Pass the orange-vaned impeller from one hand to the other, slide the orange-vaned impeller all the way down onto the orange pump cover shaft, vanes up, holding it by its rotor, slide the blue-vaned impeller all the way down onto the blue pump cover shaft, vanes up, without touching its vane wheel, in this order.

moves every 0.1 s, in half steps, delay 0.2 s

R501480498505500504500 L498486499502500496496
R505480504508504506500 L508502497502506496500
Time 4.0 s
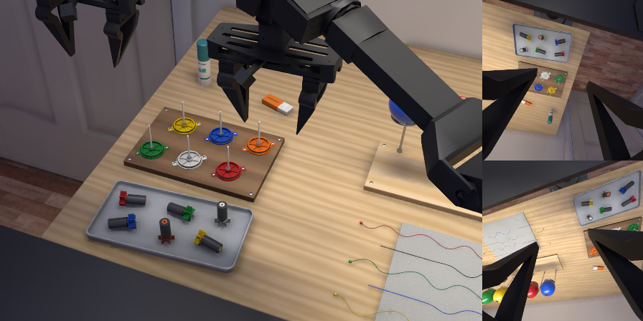C543 R505629405501600499407501537066 L451625433499600500407499537066

R509476515518510509496 L523526492503514499493
R516482530527516513500 L542554483502526501500
R522484546536522517495 L556582473502536501495
R527488556542524519500 L560594464502542501500
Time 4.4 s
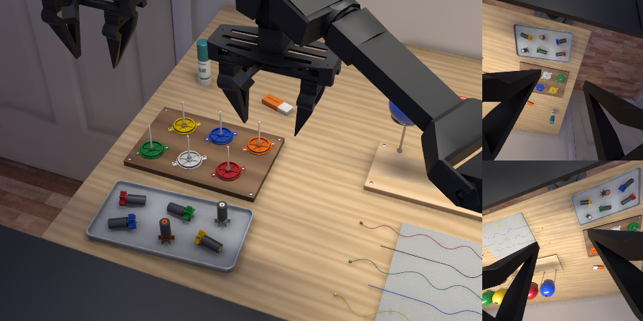C543 R505631407500600501408500539062 L452626433499600500409499541057

R529494562544526520500 L560600460502544501494
R531496560544524520500 L554600457504544502500
R532494559545524521495 L551602456504544502494
R534492555545522523500 L543604453503546499500
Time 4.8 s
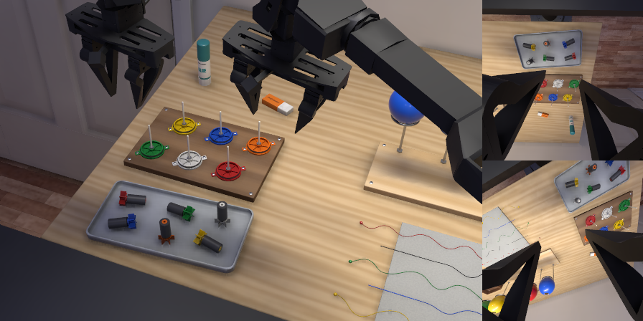C543 R508636416494598519414486549060 L461640428498600501419498559046

R533490552547520523497 L538604449503546499496
R535486547546518525500 L531602452503542499500
R537484541548516526500 L525598456502536501500
R538480533547514528500 L518592466502528501500
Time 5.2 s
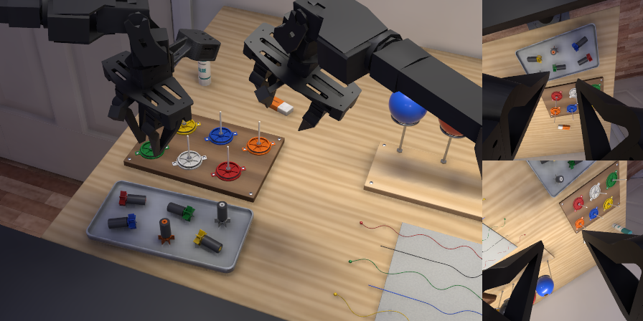C543 R512641425489592538423468555052 L468656422498600503436497577036

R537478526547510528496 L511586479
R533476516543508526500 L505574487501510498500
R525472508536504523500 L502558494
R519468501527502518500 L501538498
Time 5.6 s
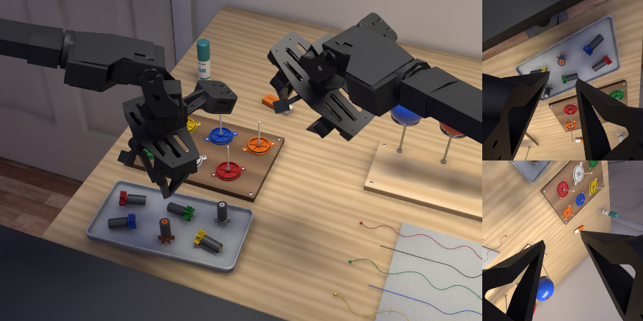C543 R517644430482580557432448552048 L470671417498600504447496585036

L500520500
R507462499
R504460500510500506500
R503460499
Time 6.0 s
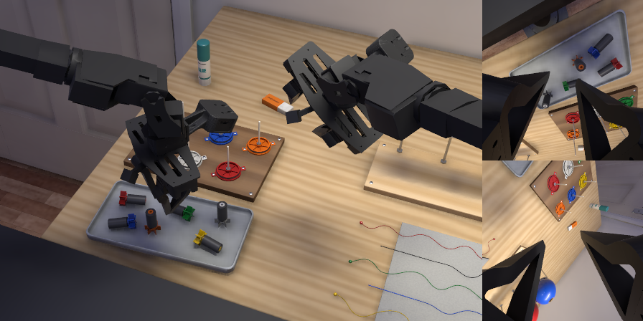C543 R519646431477573565437438547048 L470677416498600504448496585036

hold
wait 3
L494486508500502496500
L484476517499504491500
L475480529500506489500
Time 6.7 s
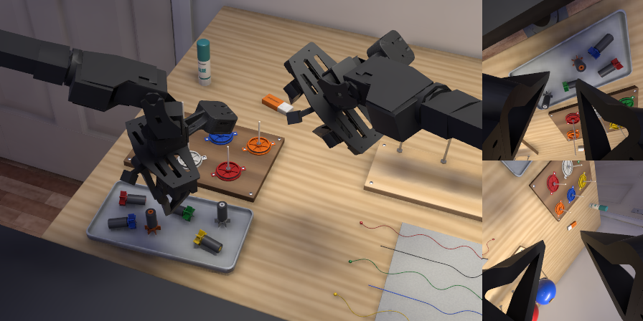C543 R519646431477572565437438547048 L470678416498600504448496585036

L472484532500506489500
L479508524499504493500
L486532514499502497500
L493536506
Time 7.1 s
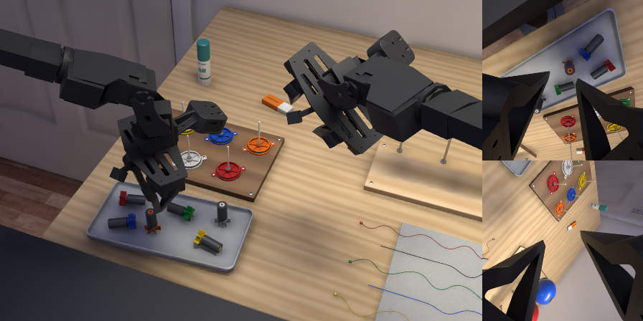C543 R519646431477572565437438547048 L466680420498600503451496587036

L497538503
L499532502500500500500
L501522503
hold
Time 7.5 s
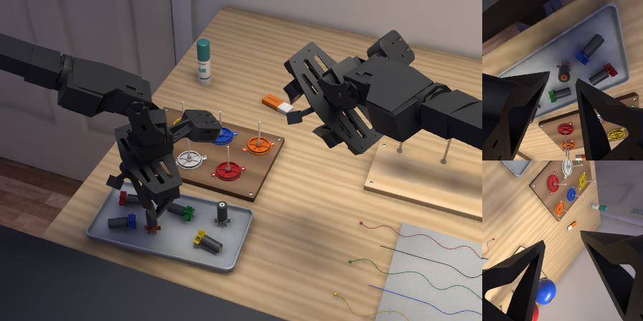C543 R519646431477572565437438547048 L464686421499600503451497587036

L501504503
hold
hold
hold
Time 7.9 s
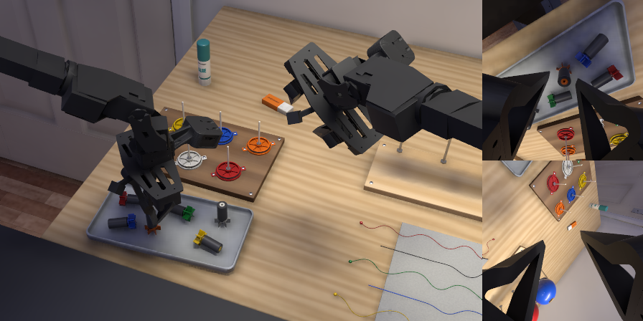C543 R519646431477572565437438547048 L465688421499600503451497587036

hold
hold
R503460499 L499498502501500498464
hold
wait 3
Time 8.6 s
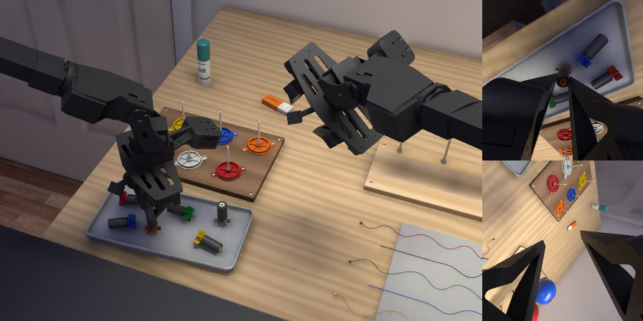C543 R519646431477572565437438547048 L464688421499600503452497587015

hold
R497484512510500508500 L510458502500500494500
R492504525513500512500 L516422502502500490500
R487518538518500518500 L520388504502500486500
R484530545522500524500 L530362506500502478500
R481528546525498528500 L537372509500504468500
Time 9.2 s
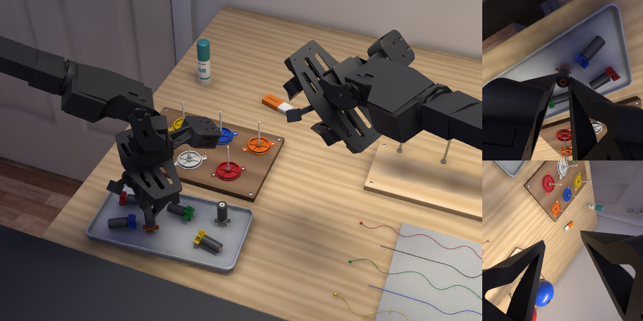C543 R519645433474569568439434544048 L464687421497600503452496587015

R480522544526496530500 L543396511500508457500
R479520535526494532500 L550418514500510448500
R480518528525492534500 L553432518501510444500
R476518516522490535500 L552440521504510443500
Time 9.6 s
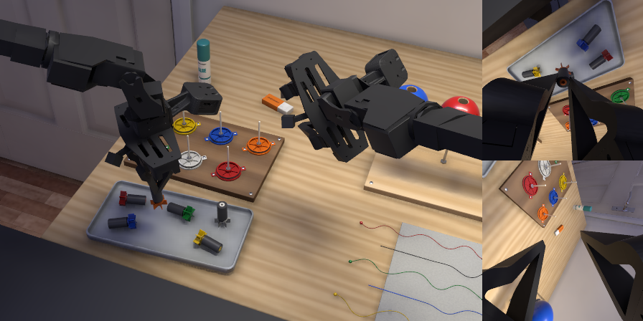C543 R516650440465556575449421535048 L468673422509600503454502589015

R484510517522490537500 L552440526507508442500
R485510509520488536500 L549440529508506443500
R484510502518486535500 L548438531511504442500
R485508494518486535500 L545438532515502443500
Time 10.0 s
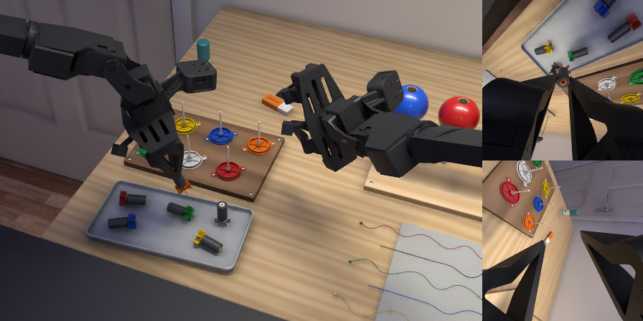C543 R512653443452539579464410524048 L476669425535594503461512591015

R486506488516484535500 L545438534517502444500
R490504483513484536500 L544452535517500449500
R492502477513484538500 L543468537518498451500
R494500474511482537500 L540470540520496452500
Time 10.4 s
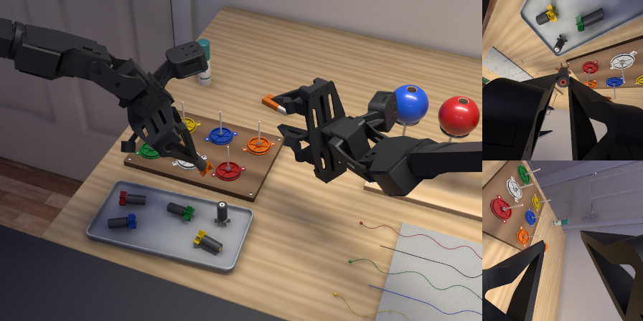C543 R510655442441523577481403514048 L483665429557582508467514593015

R495496470511482537500 L537470541522494453500
R496494468508482538500 L533472542523492453500
R493490469508482538500 L529476540525492456500
R481484479509482536500 L527474535526492457500
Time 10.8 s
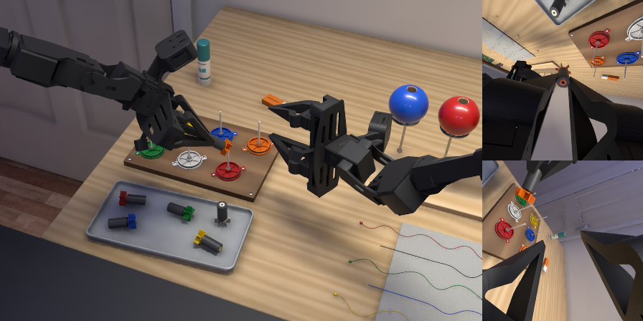C543 R509656438431506572499400508048 L489662435575564517469512594015

R469478492510482534500 L519474538528490458500
R459478511507488525500 L513468538528490458500
R452474528 L506466533528488459500
R455476531 L499468528525490465500
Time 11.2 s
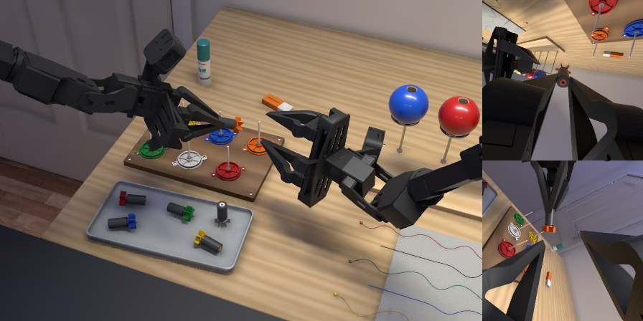C543 R506655435425492566517402507048 L493659441586543528466506594015

R464480529 L498472521521492474500
R476484521503500503500 L497480512513496484500
hold
R492484510
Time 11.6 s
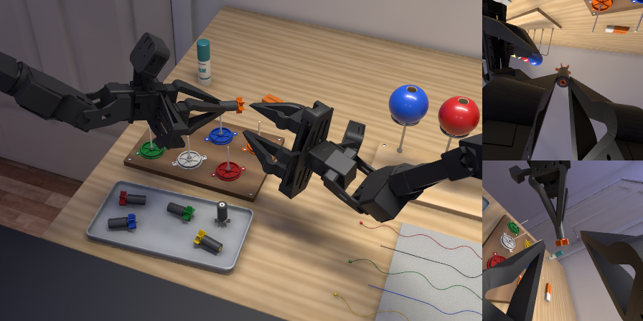C543 R500654439424488564521402506048 L493655445590524537462500592015

hold
hold
hold
hold
hold
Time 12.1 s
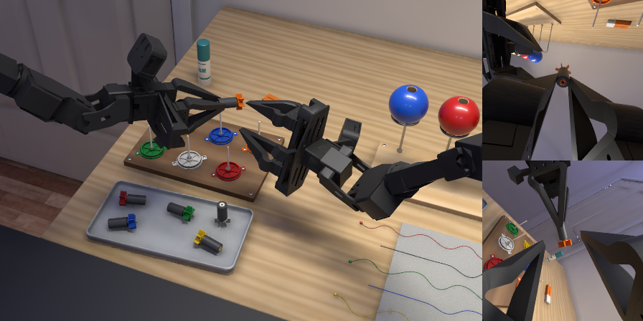C543 R499654439424488564521402506048 L493654445590522538461499592015

R489486511504500502500
R482484517506500500500
R476484522508500501500
R471484527508500501495
R471484529
R471484529506500502495
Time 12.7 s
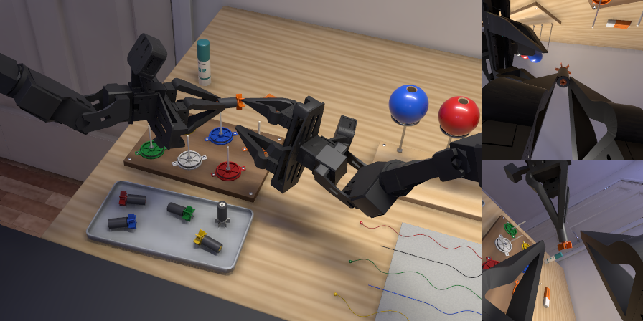C543 R497654441424487564521402505046 L493654445590522538461499592015

R471482527
R471480527
R473480523
R477480519
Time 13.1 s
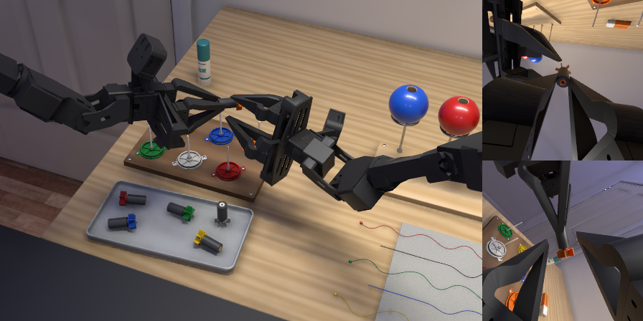C543 R493653445424486564521402503038 L493654445590522538461499592015

hold
R490482509504500502497
R495482507504500502497
hold
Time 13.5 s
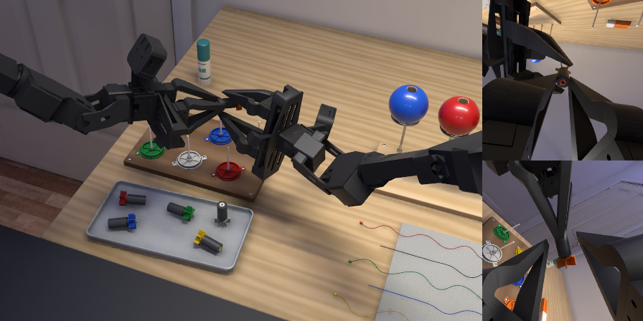C543 R490653447424486564521402503037 L493654445590522538461499592015

hold
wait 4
R497482503504500502465
hold
hold
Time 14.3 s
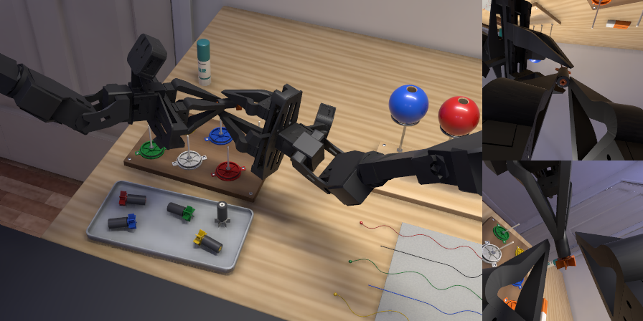C543 R490653447424486564521402503034 L493655445590522538461499592015

hold
hold
L500492500502500496500
hold
hold
L502478501502500494500
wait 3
L502478501502500496531
hold
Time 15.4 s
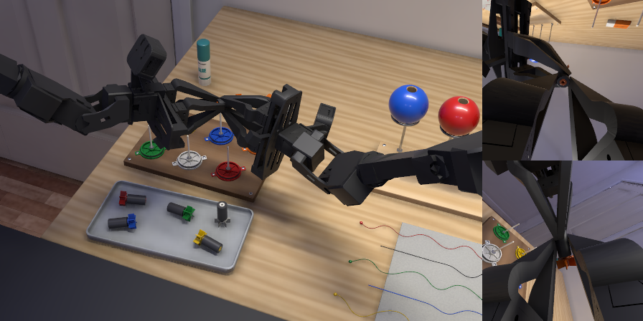C543 R490653447424486564520402503015 L493655445590522538461499592015

hold
hold
hold
hold
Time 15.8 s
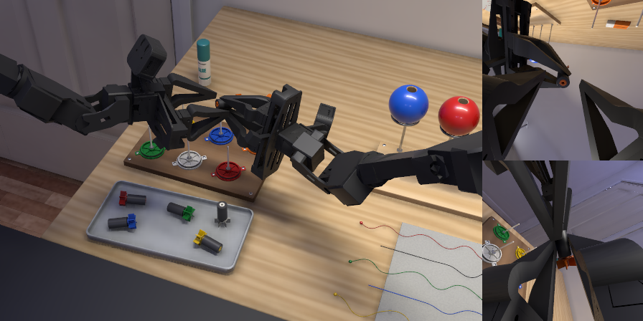C543 R490653447424486564520402503015 L493655445590522538461499592046

L502474501502500494506
L485462489
R497480503 L463448478503500493509
R497460501510500497500 L441446469499500497500
R497438501519498491500 L427450468494500504500
R499432502530496480500 L437466479487500516500
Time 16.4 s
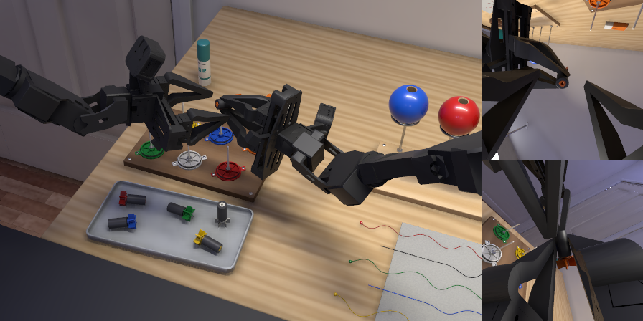C543 R490653447424486564520402503015 L491655445590523538461499592060

R500428504536494471500 L457482493481502525504
R503424510539494468500 L478508502477504529500
R504430512540492467500 L490534504476504533500
R505434513540492465500 L500534500473506534500
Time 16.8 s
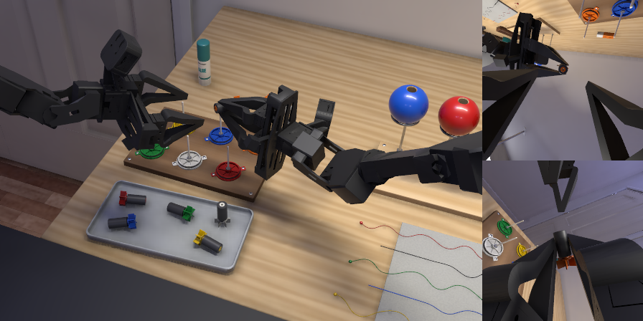C543 R490654447421491561510400498015 L482654441587533536461500592064

R507438514540494465500 L503532493472508536500
R511436515541494463500 L500534489469508539500
R510436517541496463500 L499530487471508540500
R512436518541496463500 L494530493472504541500
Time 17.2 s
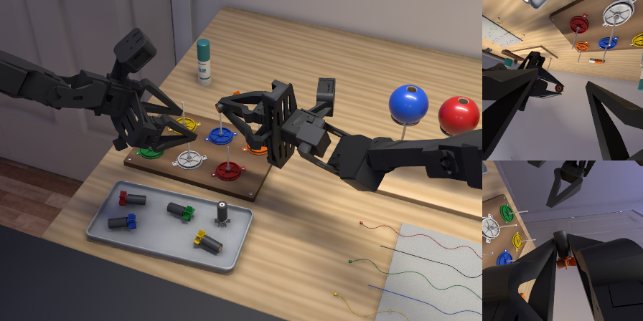C543 R490655448417499556489402483015 L479661441579555527463507593064

R512436518540496465500 L489532500478498543500
R514438519540496465500 L485534505482494543500
R516438519542496466500 L482534512489490543500
R518438520543496464500 L478530521495486543500
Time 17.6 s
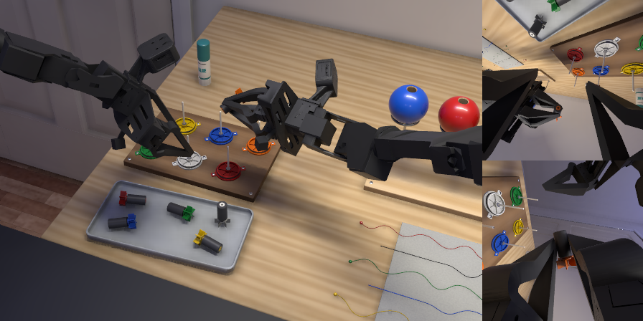C543 R491657450416510554469410468015 L478668438564575514464513592064

R518438520543496464500 L477526529500482541500
R518440520543496464500 L480516533504482536500
R517440522542496466500 L485506531506484526500
R517440522542496466500 L493498523507488516500
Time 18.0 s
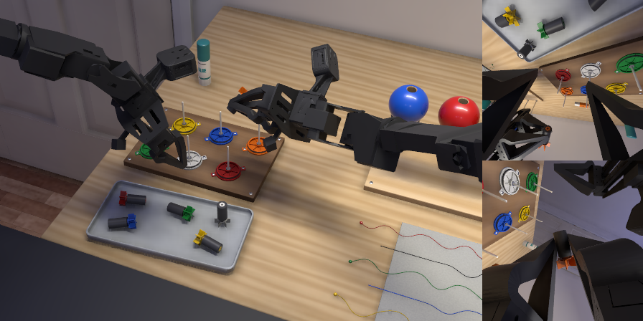C543 R494658452418519554453425454015 L473675440543590513454509588064

R518438525542496466500 L501492513
R518436525543496464500 L506488507504498502500
R517434527543496464500
R519434527543496464500
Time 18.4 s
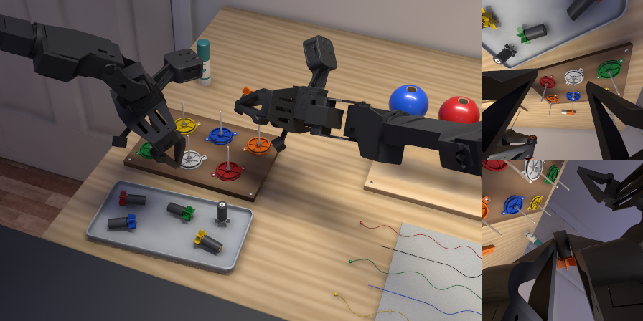C543 R496661454421527554441445441015 L470678444529594518447501585064

R519436527542496466500
R521456528540494465500
R520480530535494462500
R521494533532494464500
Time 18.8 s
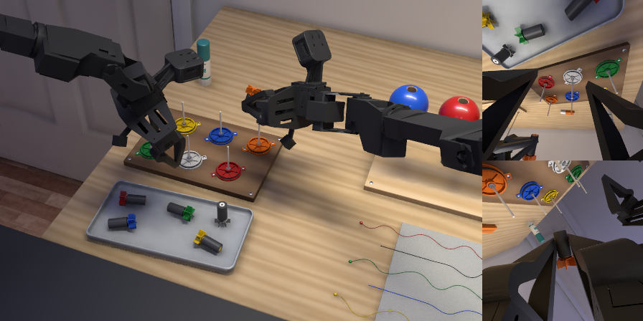C543 R499662457425535557434469432015 L470677444528594518447500585064

R522506537529496466500
R518520535523496477500
R511524531
R507518525
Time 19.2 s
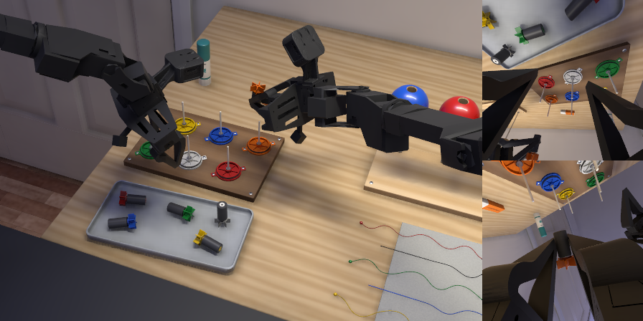C543 R502664460431540560433493426015 L470677444528594518447500585064

R504508521
R502496516
hold
hold
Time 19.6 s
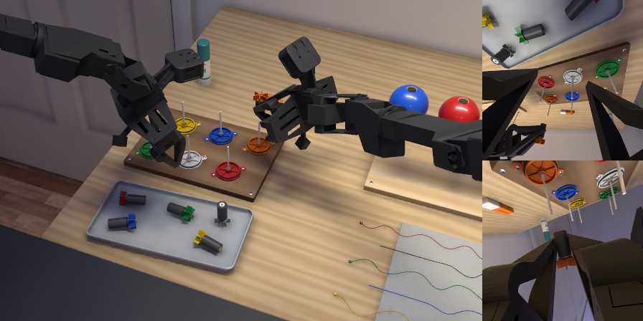C543 R503670463432542561434501425015 L470677444528594518447500585064

hold
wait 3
R498484510
R495490511504500500500
R493496512
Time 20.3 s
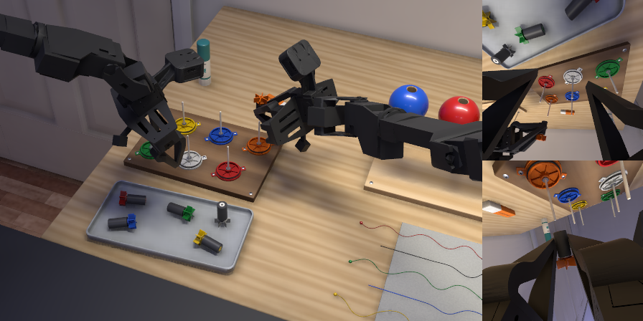C543 R503672463433542561433501425015 L470677444528594518447500585064

R493496512
R494494510504500500500
hold
hold
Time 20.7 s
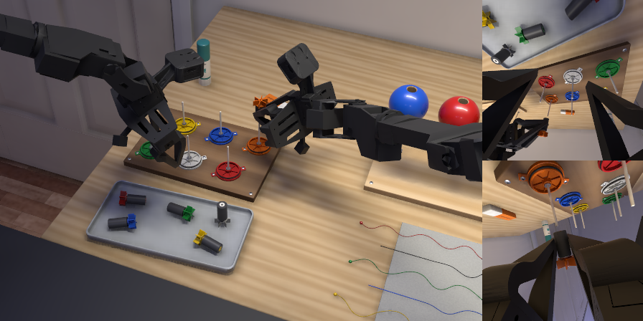C543 R503674464433543561434502425015 L470677444528594518447500585064

hold
R498478510
R500480511
R500482511
R499484513
R495486511
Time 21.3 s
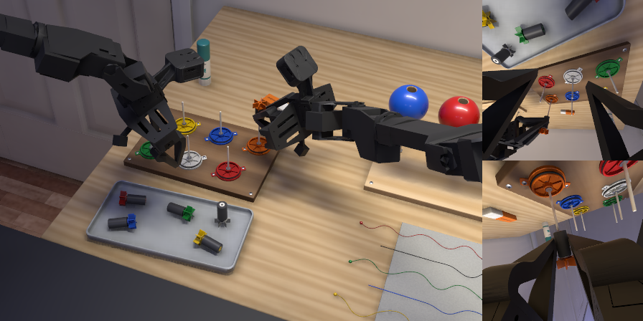C543 R503675464433543560434502425015 L470677444528594518447500585064

R494488510
R496488509
R499486508
R495486507
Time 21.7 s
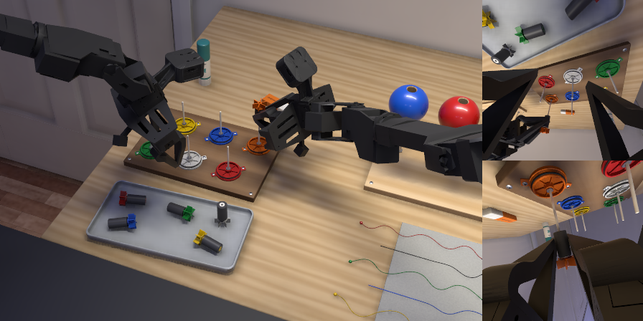C543 R503676464433543561434502425015 L470677444528594518447500585064

R493488506
R495488507
R499490508
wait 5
R498456504507500503500
R496426500509500504500
R497414497
R496408494
R495408496511500505500
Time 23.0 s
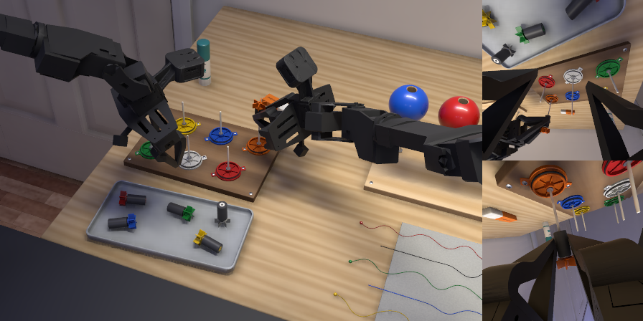C543 R503676465433542561433502425015 L470677444528594518447500585064

R496422498
R498454506507500503500
R498480510506500502500
R498490514
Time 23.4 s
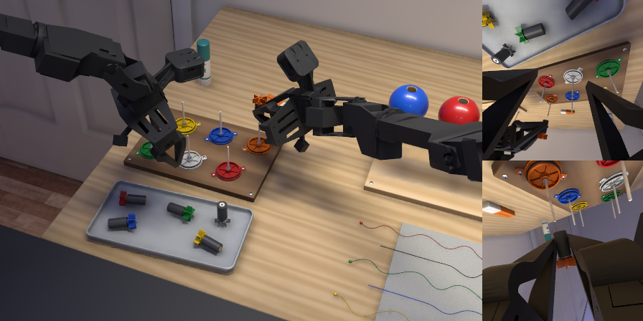C543 R503672463433542561433502425015 L470677444528594518447500585064

R498494516
R498494514
hold
hold
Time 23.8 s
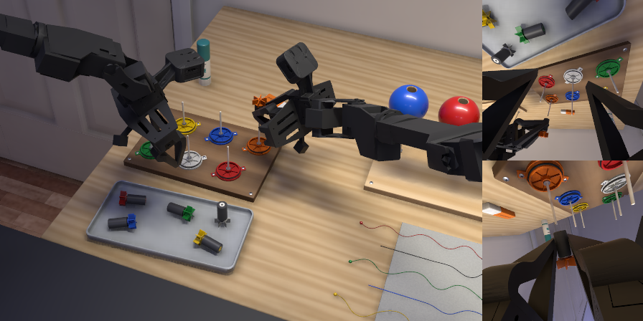C543 R503674464433542561434502425015 L470677444528594518447500585064

L508490501
R501478509
R502486505503500503500
R506494502501500503500
R505494504
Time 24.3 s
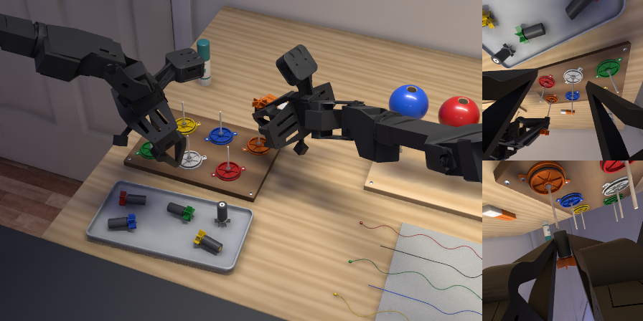C543 R503674464433542561433502425015 L470677444528594518447500585064

R504492506
R498494504
R494492504504500502500
R497490507
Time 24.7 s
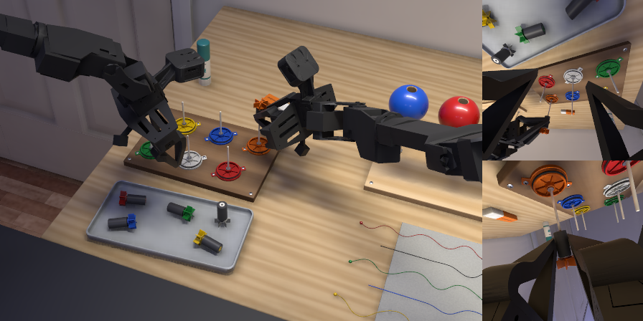C543 R503675464433543561433501425015 L470677444528594518447500585064

R499488508
R497490507504500502500
R493492506
R495492507
R499492508
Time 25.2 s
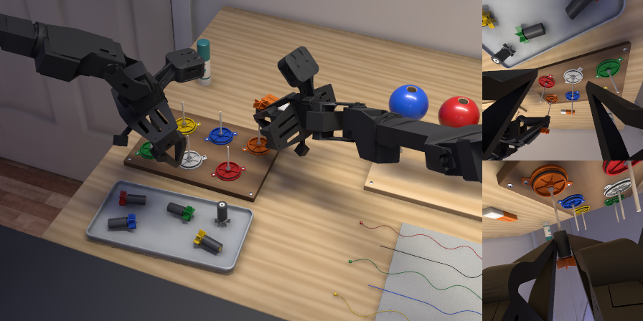C543 R503675465433542561433502425015 L470677444528594518447500585064

R500492506
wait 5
R499460502506500502500
R496434498509502504500
R495422496
R497418492
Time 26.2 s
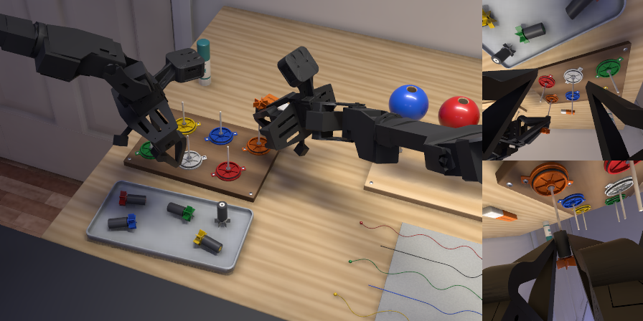C543 R503675465433542561433502426015 L470677444528594518447500585064

R496414494510502502500
R497422497
R498452504507502503500
R500480511506500502500
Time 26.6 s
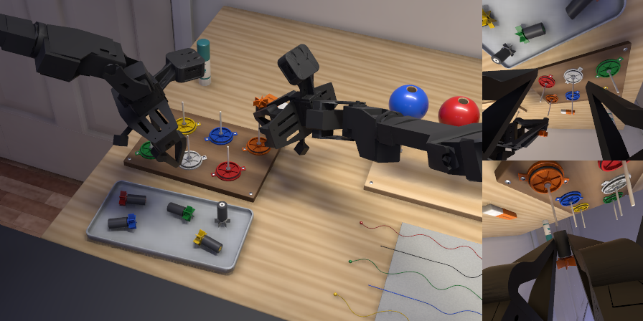C543 R503673464434542562432502426015 L470677444528594518447500585064

R499488513
R498492514
R498492514
hold
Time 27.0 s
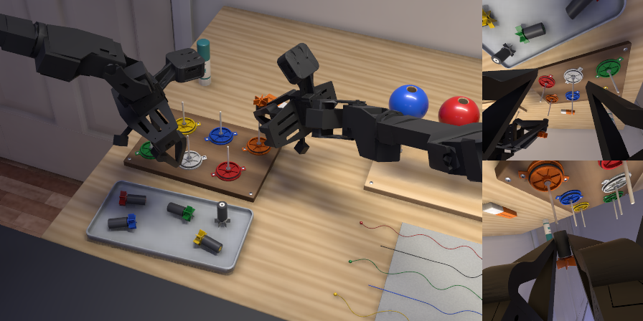C543 R503673464434542562432502426015 L470677444528594518447500585064

hold
hold
hold
hold
hold
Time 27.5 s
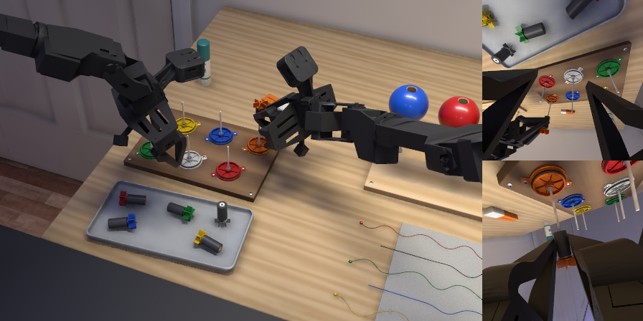C543 R503675464434542562432502426015 L470677444528594518447500585064

R497484503503500503500
R494492498501500503500
R497492501
R498494504
R497494503504500502500
R494492504504500502500
R496492505
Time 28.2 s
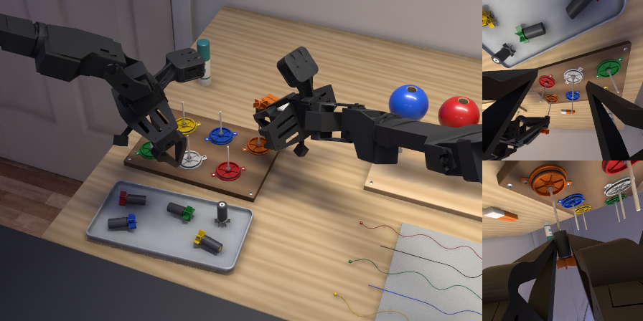C543 R503675464434542562432502427015 L471677444528594518447500585064

R497490507504500502500
R497488507
R492490508
R494486508
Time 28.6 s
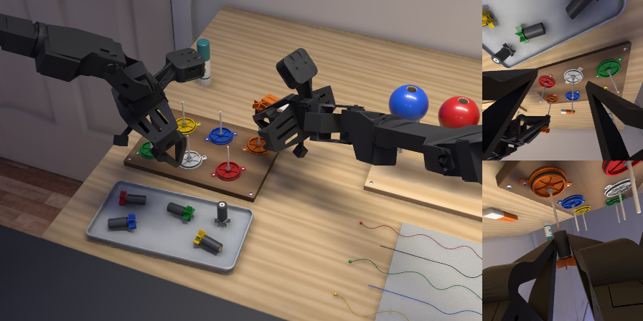C543 R503676465434542562432502427015 L471677444528594518447500585064

R496484509
hold
hold
hold
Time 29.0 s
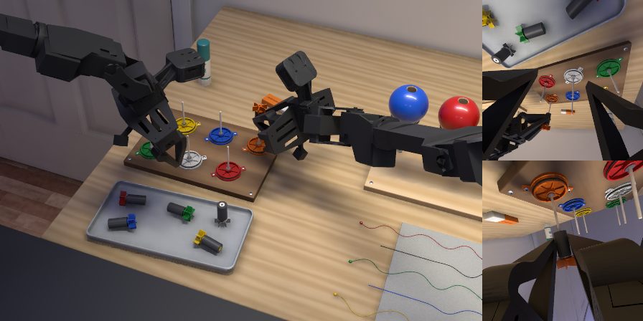C543 R503677465434542562432502427015 L471677444528594518447500585064

R496486509
R498494510
R498504510505500504500
R496512509
R496516509
R496514509
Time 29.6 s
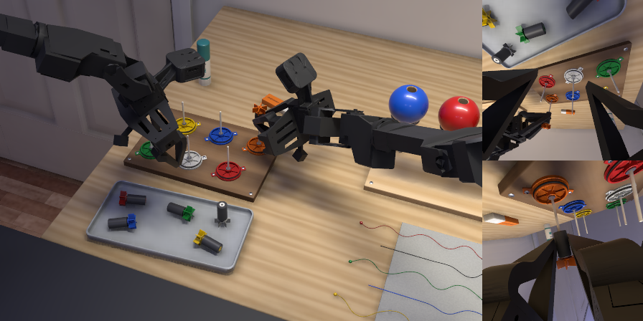C543 R503678465434542562432502427015 L471677444528594518447500585064

R495510511
R495504513
R495500511
R495496511
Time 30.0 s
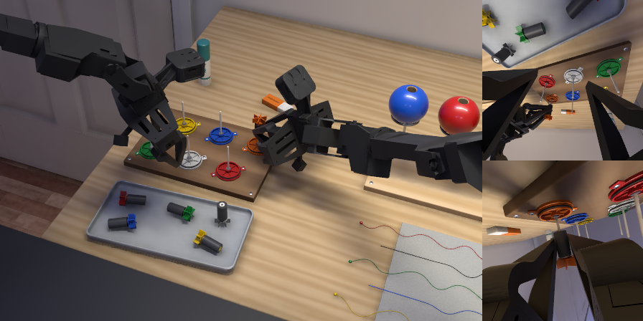C543 R503684465434542562432502427015 L471677444528594518447500585064

R494492508
R491492505
R491488505504500502500
hold
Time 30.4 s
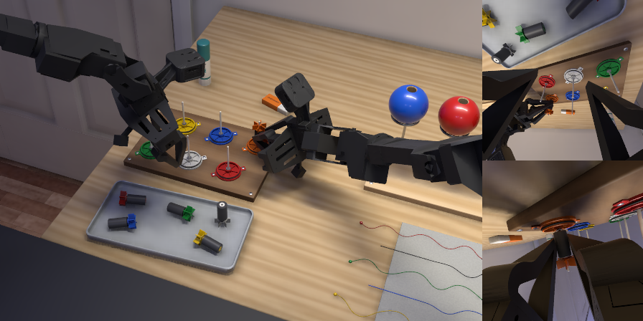C543 R503687465434542562432502427015 L471677444528594518447500585064

hold
R492488503504500502523 L504478502500500494500
L500470500500500494496
L498478495499504502500
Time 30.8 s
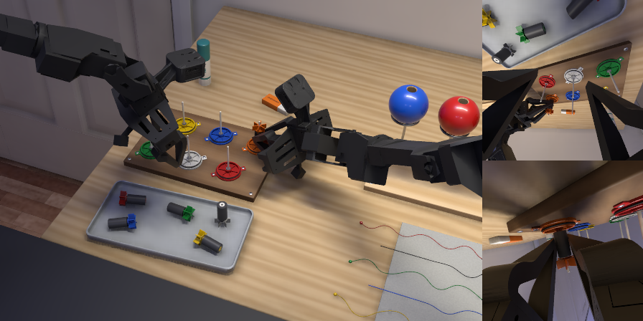C543 R503688465434542562432502427015 L471677444528594518447500585064

R494480504 L493486484499510513490
R498444506504498502500 L487484475497516523500
R500404504506498500500 L484482465497520529491
R504372502 L478482463494522534500
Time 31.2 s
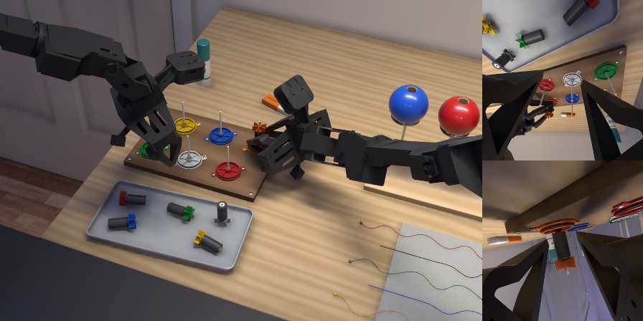C543 R503688465434541563432502427038 L469677443524596517449498586050

R508338501514498502519 L473480461494524536492
R512328492 L471478460494524536500
R516332483512500503516 L469480459492524536500
R518346473512500503500 L469480459492524536500
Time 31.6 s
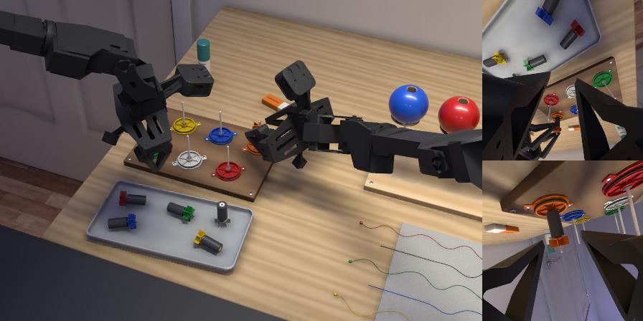C543 R503679464433543561433501426056 L464676437507599511460492591034

R520364467 L469482459489524537500
R515392474 L469482459489524537500
R511418485509500504500 L469486459487524536500
R507434494 L468492461487524536500
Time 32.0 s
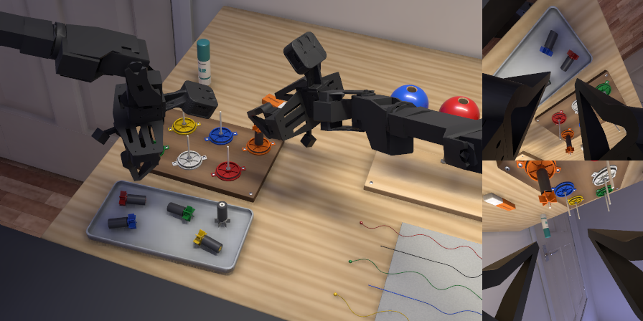C543 R505665459433542561433502426065 L458675431487599507474490596033

L470502462488524534500
L472526467488522530500
L476548475490516524500
L485554483494510515500
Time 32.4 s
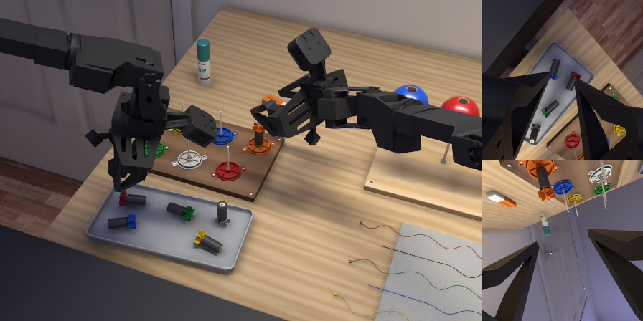C543 R506663458433543561433502426065 L452675425468595503488493599033

L489548491
L493532495
hold
hold
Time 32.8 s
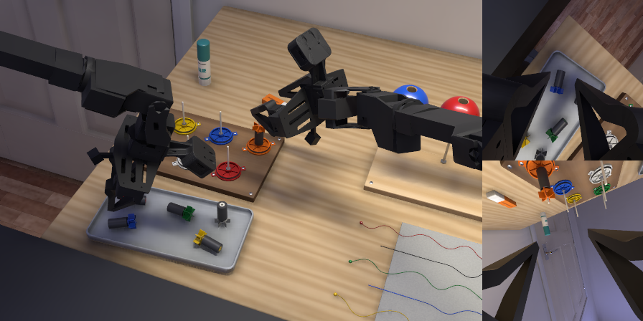C543 R506663458433543561433502426065 L450683423460592501494496600033

L501500498
hold
hold
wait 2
L501508498
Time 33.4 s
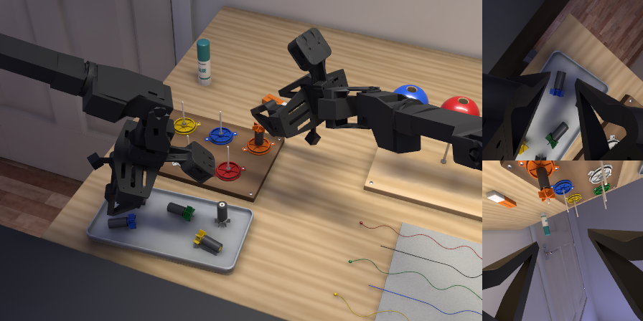C543 R506663458433543561433502426065 L450685423460592501494496600033

L501520498500502500500
L499534497500504500500
L499540497
L498542499
L497538501
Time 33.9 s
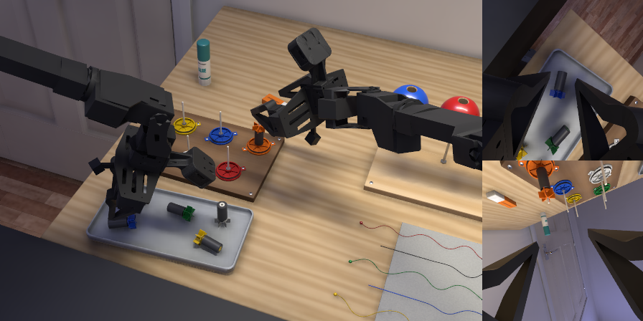C543 R506663458433543561433502426065 L450688422460591501495496600033

L499530502
L499522502
hold
L501506503
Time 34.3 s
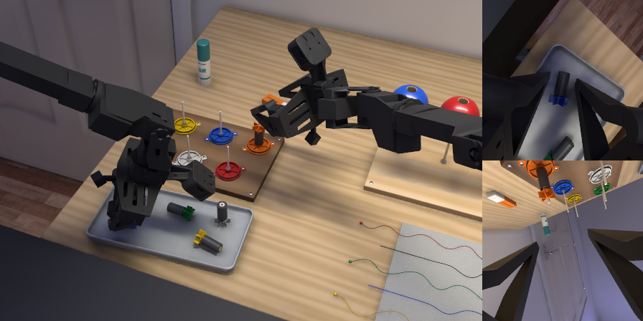C543 R506663458433543561433502426065 L449694422459591502496496600033

hold
hold
hold
hold
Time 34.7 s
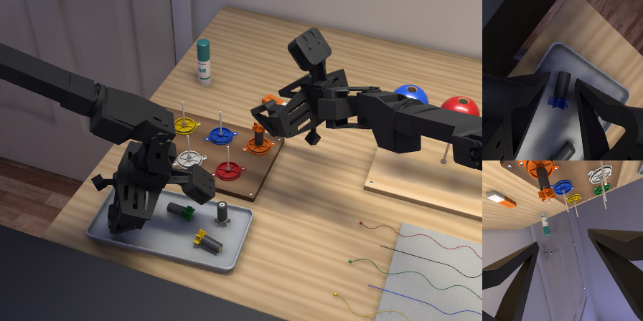C543 R506663458433543561433502426065 L449695422459591502496496600033

hold
L502498501501500498467
hold
hold
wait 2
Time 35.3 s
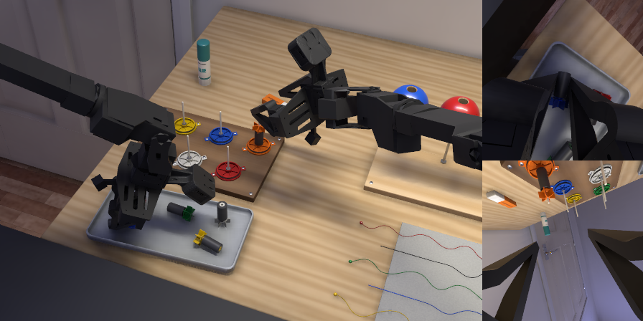C543 R506663458433543561433502426065 L449695422459591502496496600015

hold
R498442499509502504500 L510464502500500494500
R494442498506506502500 L516430502502500490500
R492444494504510502500 L516396502500500489500
R486444492504514500500 L523368503495500485500
R485444489504514500500 L528370505485502479500
R485442489504516500500 L531386508474504474500
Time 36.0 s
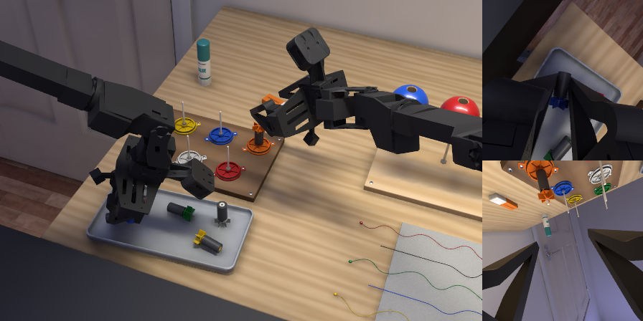C543 R506664458435544562431500428065 L449690422459591501496496600015

R486440488502516501500 L538410513467506469500
R487438488504516502500 L543430518462508465500
R486438486504516502500 L544452518462508465500
R488436487506516500500 L545468521462506465500
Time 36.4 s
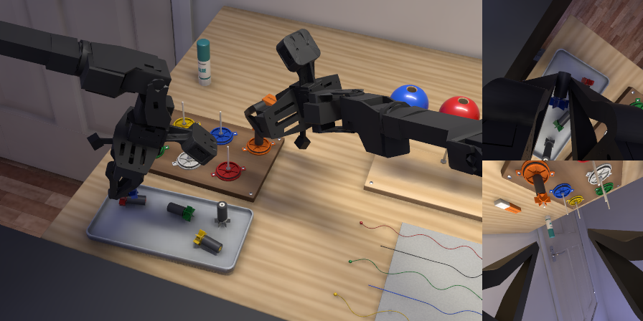C543 R504664456442548566425500434065 L452678423466593489499511599015

R488436487506516500500 L548472524464506461500
R488434487508516501500 L551474529467506460500
R490434487507516503500 L550474531470506457500
R490434487509516504500 L551476534473504456500
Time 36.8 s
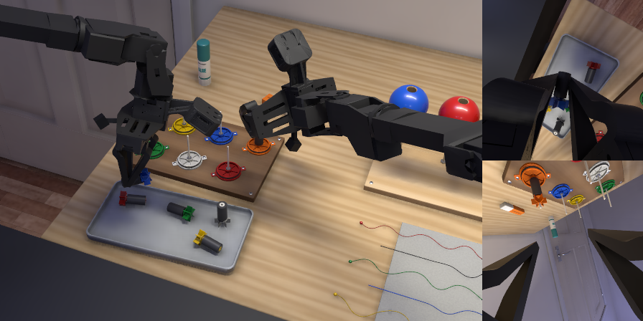C543 R502663454448550570419499441065 L457675425480594471507531595015

R490434487508516506500 L553474535474504453500
R490434487508516506500 L555472535477504451500
R492434488508518506500 L556470538479502450500
R492434488508518506500 L555470540484502450500
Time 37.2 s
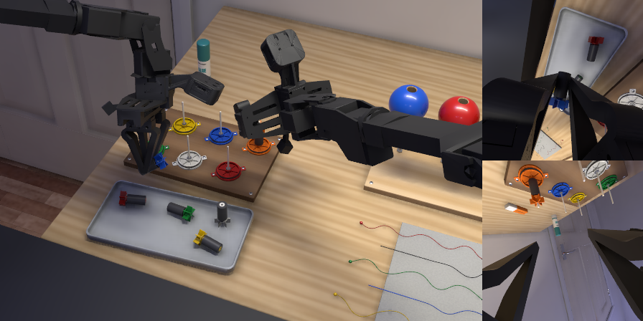C543 R501661453455550574415500448065 L464673430499590457519543589015

R492430488510518506500 L553474539486500449500
R491428490510518508500 L551476538488498450500
R489422491511516509500 L552476541491496449500
R485420494512516507500 L552476543493494449500
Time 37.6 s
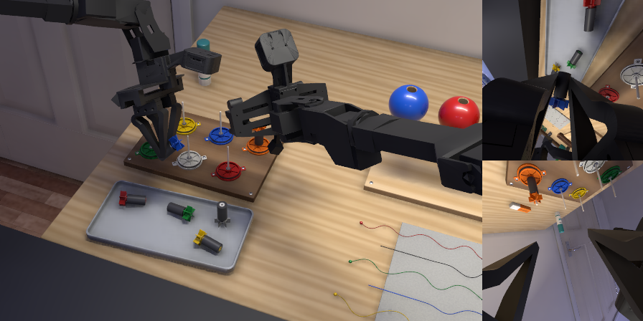C543 R500660451462550577410499456065 L471671435519584449532544584015

R484420491512516507500 L552476547497490449500
R485422489512516507500 L550478551499488450500
R486422488510516508500 L549480555503484451500
R488424487510518508500 L545482560505482450500
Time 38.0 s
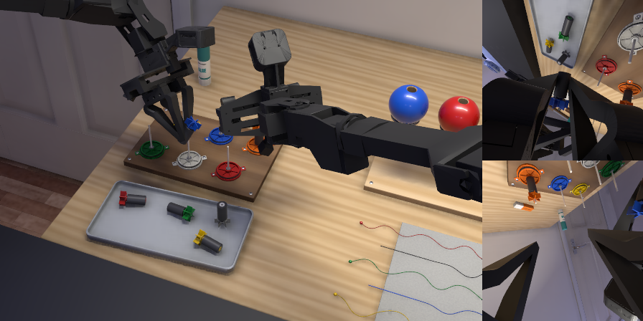C543 R498658449469550581407499464065 L478668441541574447541537583015

R488428487508518508500 L542486567508480454500
R489430485506518507500 L537488574512476455500
R490432483506516507500 L530490584515472459500
R489434480503516508500 L525492591518470462500
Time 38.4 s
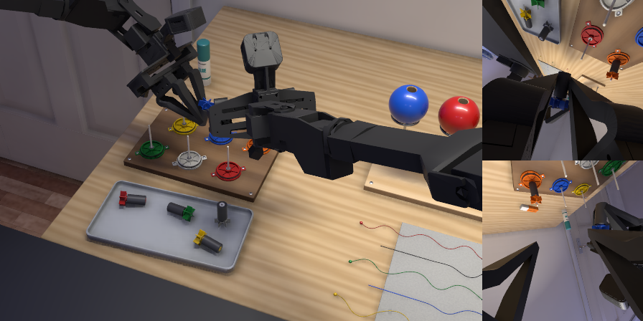C543 R497657447476550583404499473065 L485666450563562453543523588015

R489434478503514508500 L522498589517472468500
R488436476503514508500 L518508581515476474500
R488436476501514507500 L515522563
R488438476502514505500 L512530544
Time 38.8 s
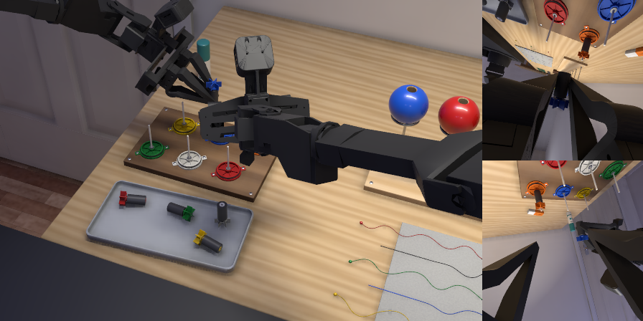C543 R496657443484553583402499481065 L489666463579552469533506594015

R489438478502512505500 L510526528
R490440483504510506500 L511512520
R491440490
L508490512
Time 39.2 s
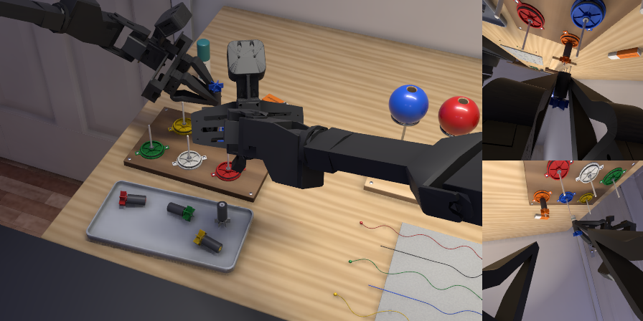C543 R496658439490557582401500488065 L490673468582550473529503596015

L508484512
R495438502
hold
hold
hold
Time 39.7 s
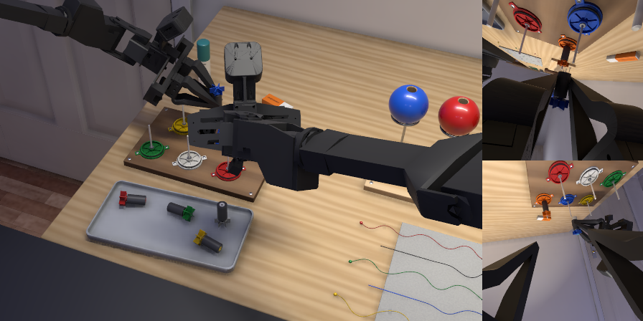C543 R495658438492558581401501490065 L490674469582550473529503596015

hold
L508488512504498495500
L509494515506500496500
L510498517
L510498517506500496500
L509494515506498496500
hold
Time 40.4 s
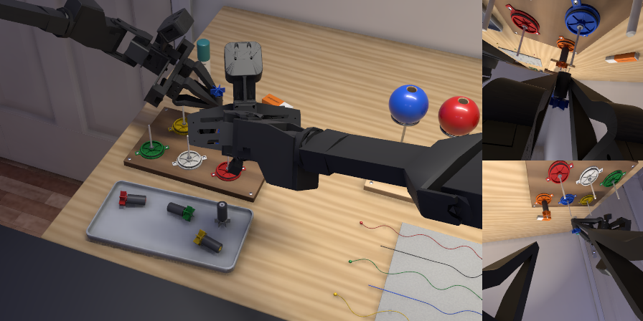C543 R495658438492558581401501490065 L491675469582550473529503596015

hold
hold
L504492502501500498500
L502500496
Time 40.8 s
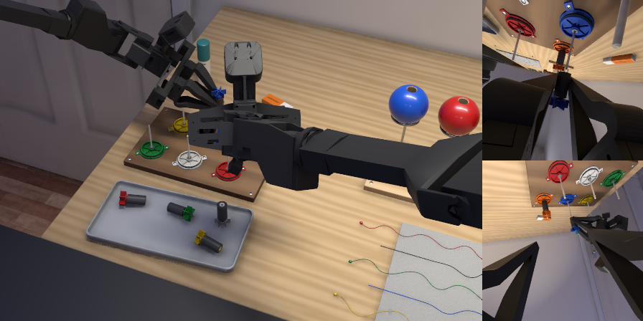C543 R495658438492558581401501490065 L491677470582551474529501596015

L502502501
L503500503
L502502501
L503504497
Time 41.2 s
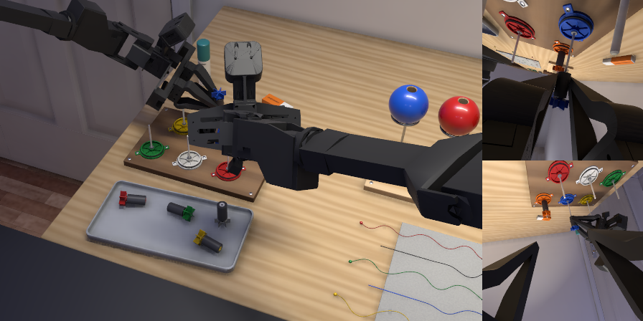C543 R495657438492558581401501490065 L491678470582551474529501596015

L503502499
L503500503501502498500
L500502500500500500500
L502506496
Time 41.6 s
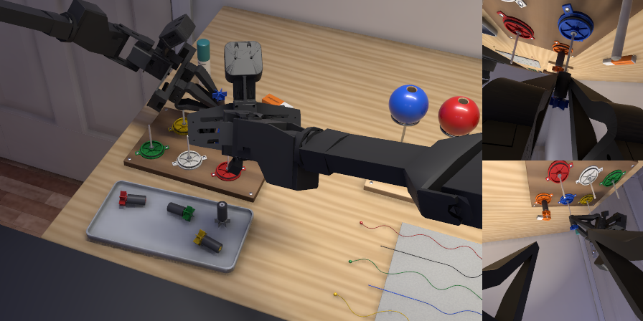C543 R495657438492558581401501490065 L491678470583550474529501596015

L503502499
L503498503501500498500
L503492503
hold
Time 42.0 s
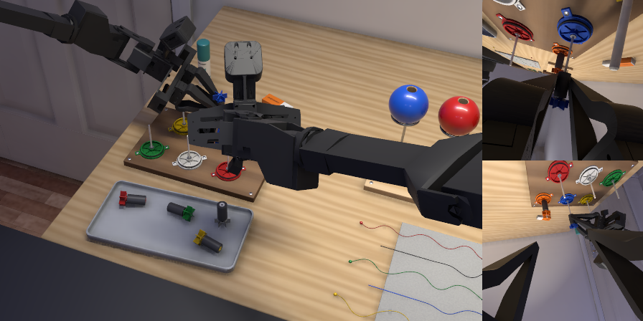C543 R495657438492558581401500490065 L491679470583550474529501596015

hold
L500500504501500498500
L498512504
L498522504
L498526504
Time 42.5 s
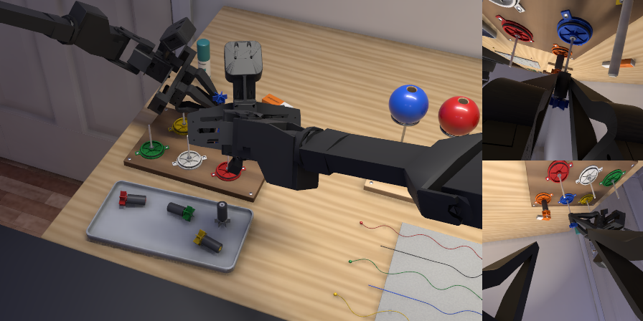C543 R495657438492558581401500490065 L491680470583550474529501596015

L500526506
L501526509
L503522510501498498500
L504516510
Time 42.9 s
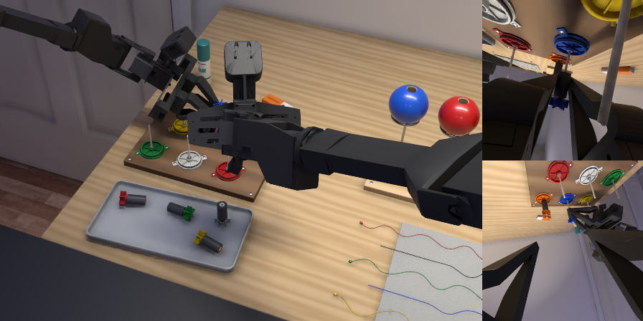C543 R495657438492557581401500490065 L491684470583550474530501596015

L504512510
L505508509
L504506506
L503506503501498498500
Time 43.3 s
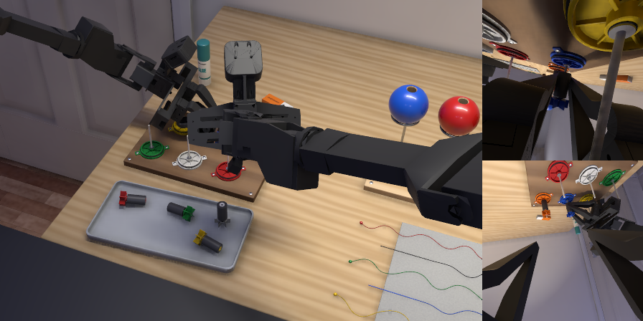C543 R495657438492557581401500490065 L491688470583550474530501595015

hold
L501496503
hold
hold
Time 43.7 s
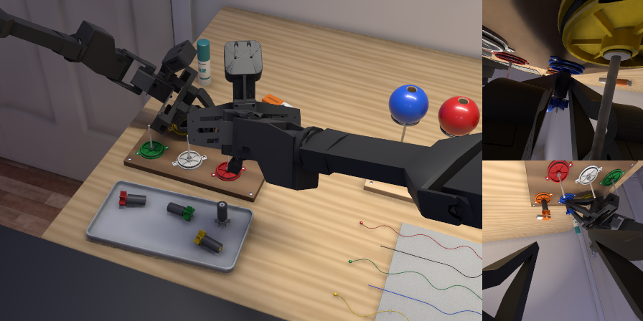C543 R495657438492557581401500490065 L491690470583550474529501596015

L507472505504500495500
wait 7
L507472505504500495523
hold
hold
hold
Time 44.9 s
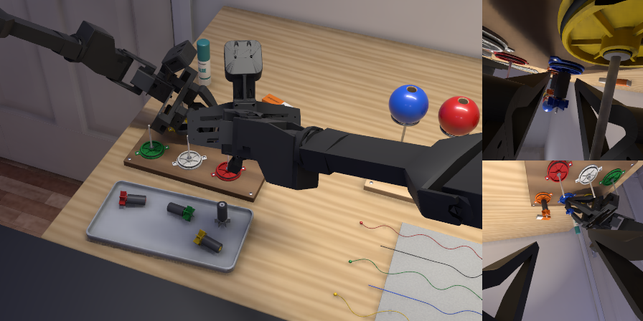C543 R495657438492557582400500490065 L491690470583550474529501596038

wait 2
L507466505502500496500
L504444506502500494500
L501416507505500493500
L500388511
L497366512
L494362510
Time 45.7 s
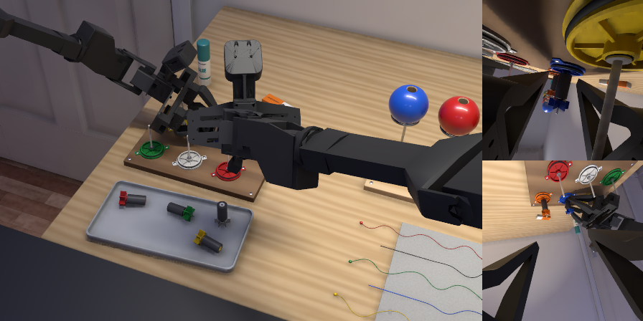C543 R495657438492557582400500490065 L491690470582550473529503596038

L488364504506500492508
L471362492
L457362482508500492504
L453374478
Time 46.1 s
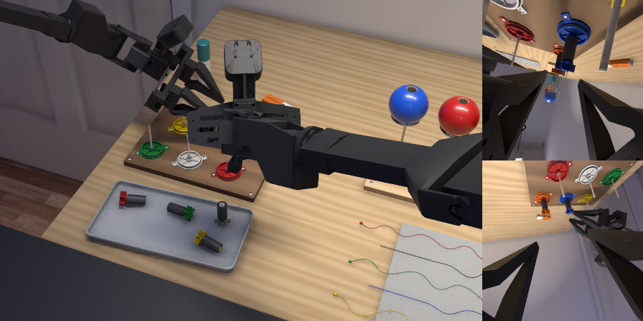C543 R495657438492557582400500490065 L490677471582550474529502596046

L457392478
L470418483
hold
hold
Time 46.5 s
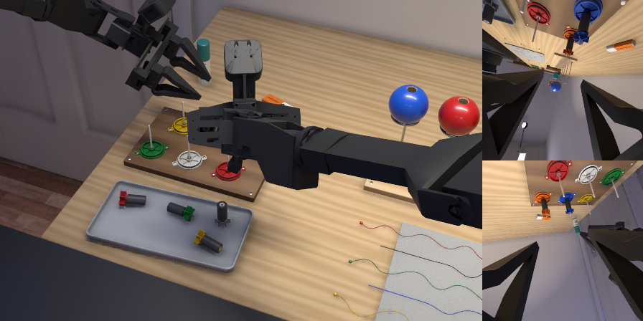C543 R495657438492557582400500490065 L484664468583550474529501596050

hold
hold
hold
hold
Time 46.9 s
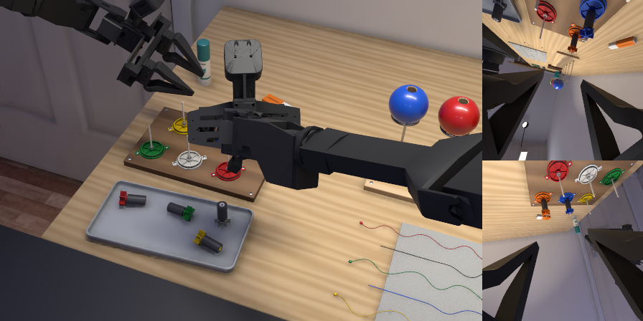C543 R495657438492557582400500490065 L482662467583550474529501596050

hold
hold
hold
hold
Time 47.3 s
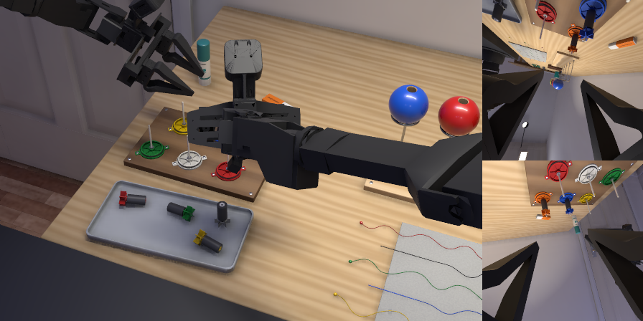C543 R495657438492557582400500490065 L482662467583550474529501596050

hold
hold
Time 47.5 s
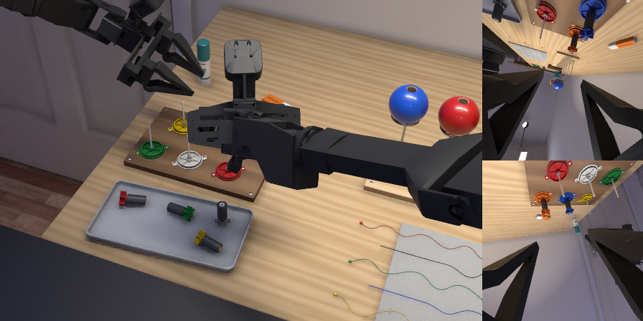C543 R495657438492557582400500490065 L482662467583550474529501596050

hold
hold
hold
hold
L499456502
done
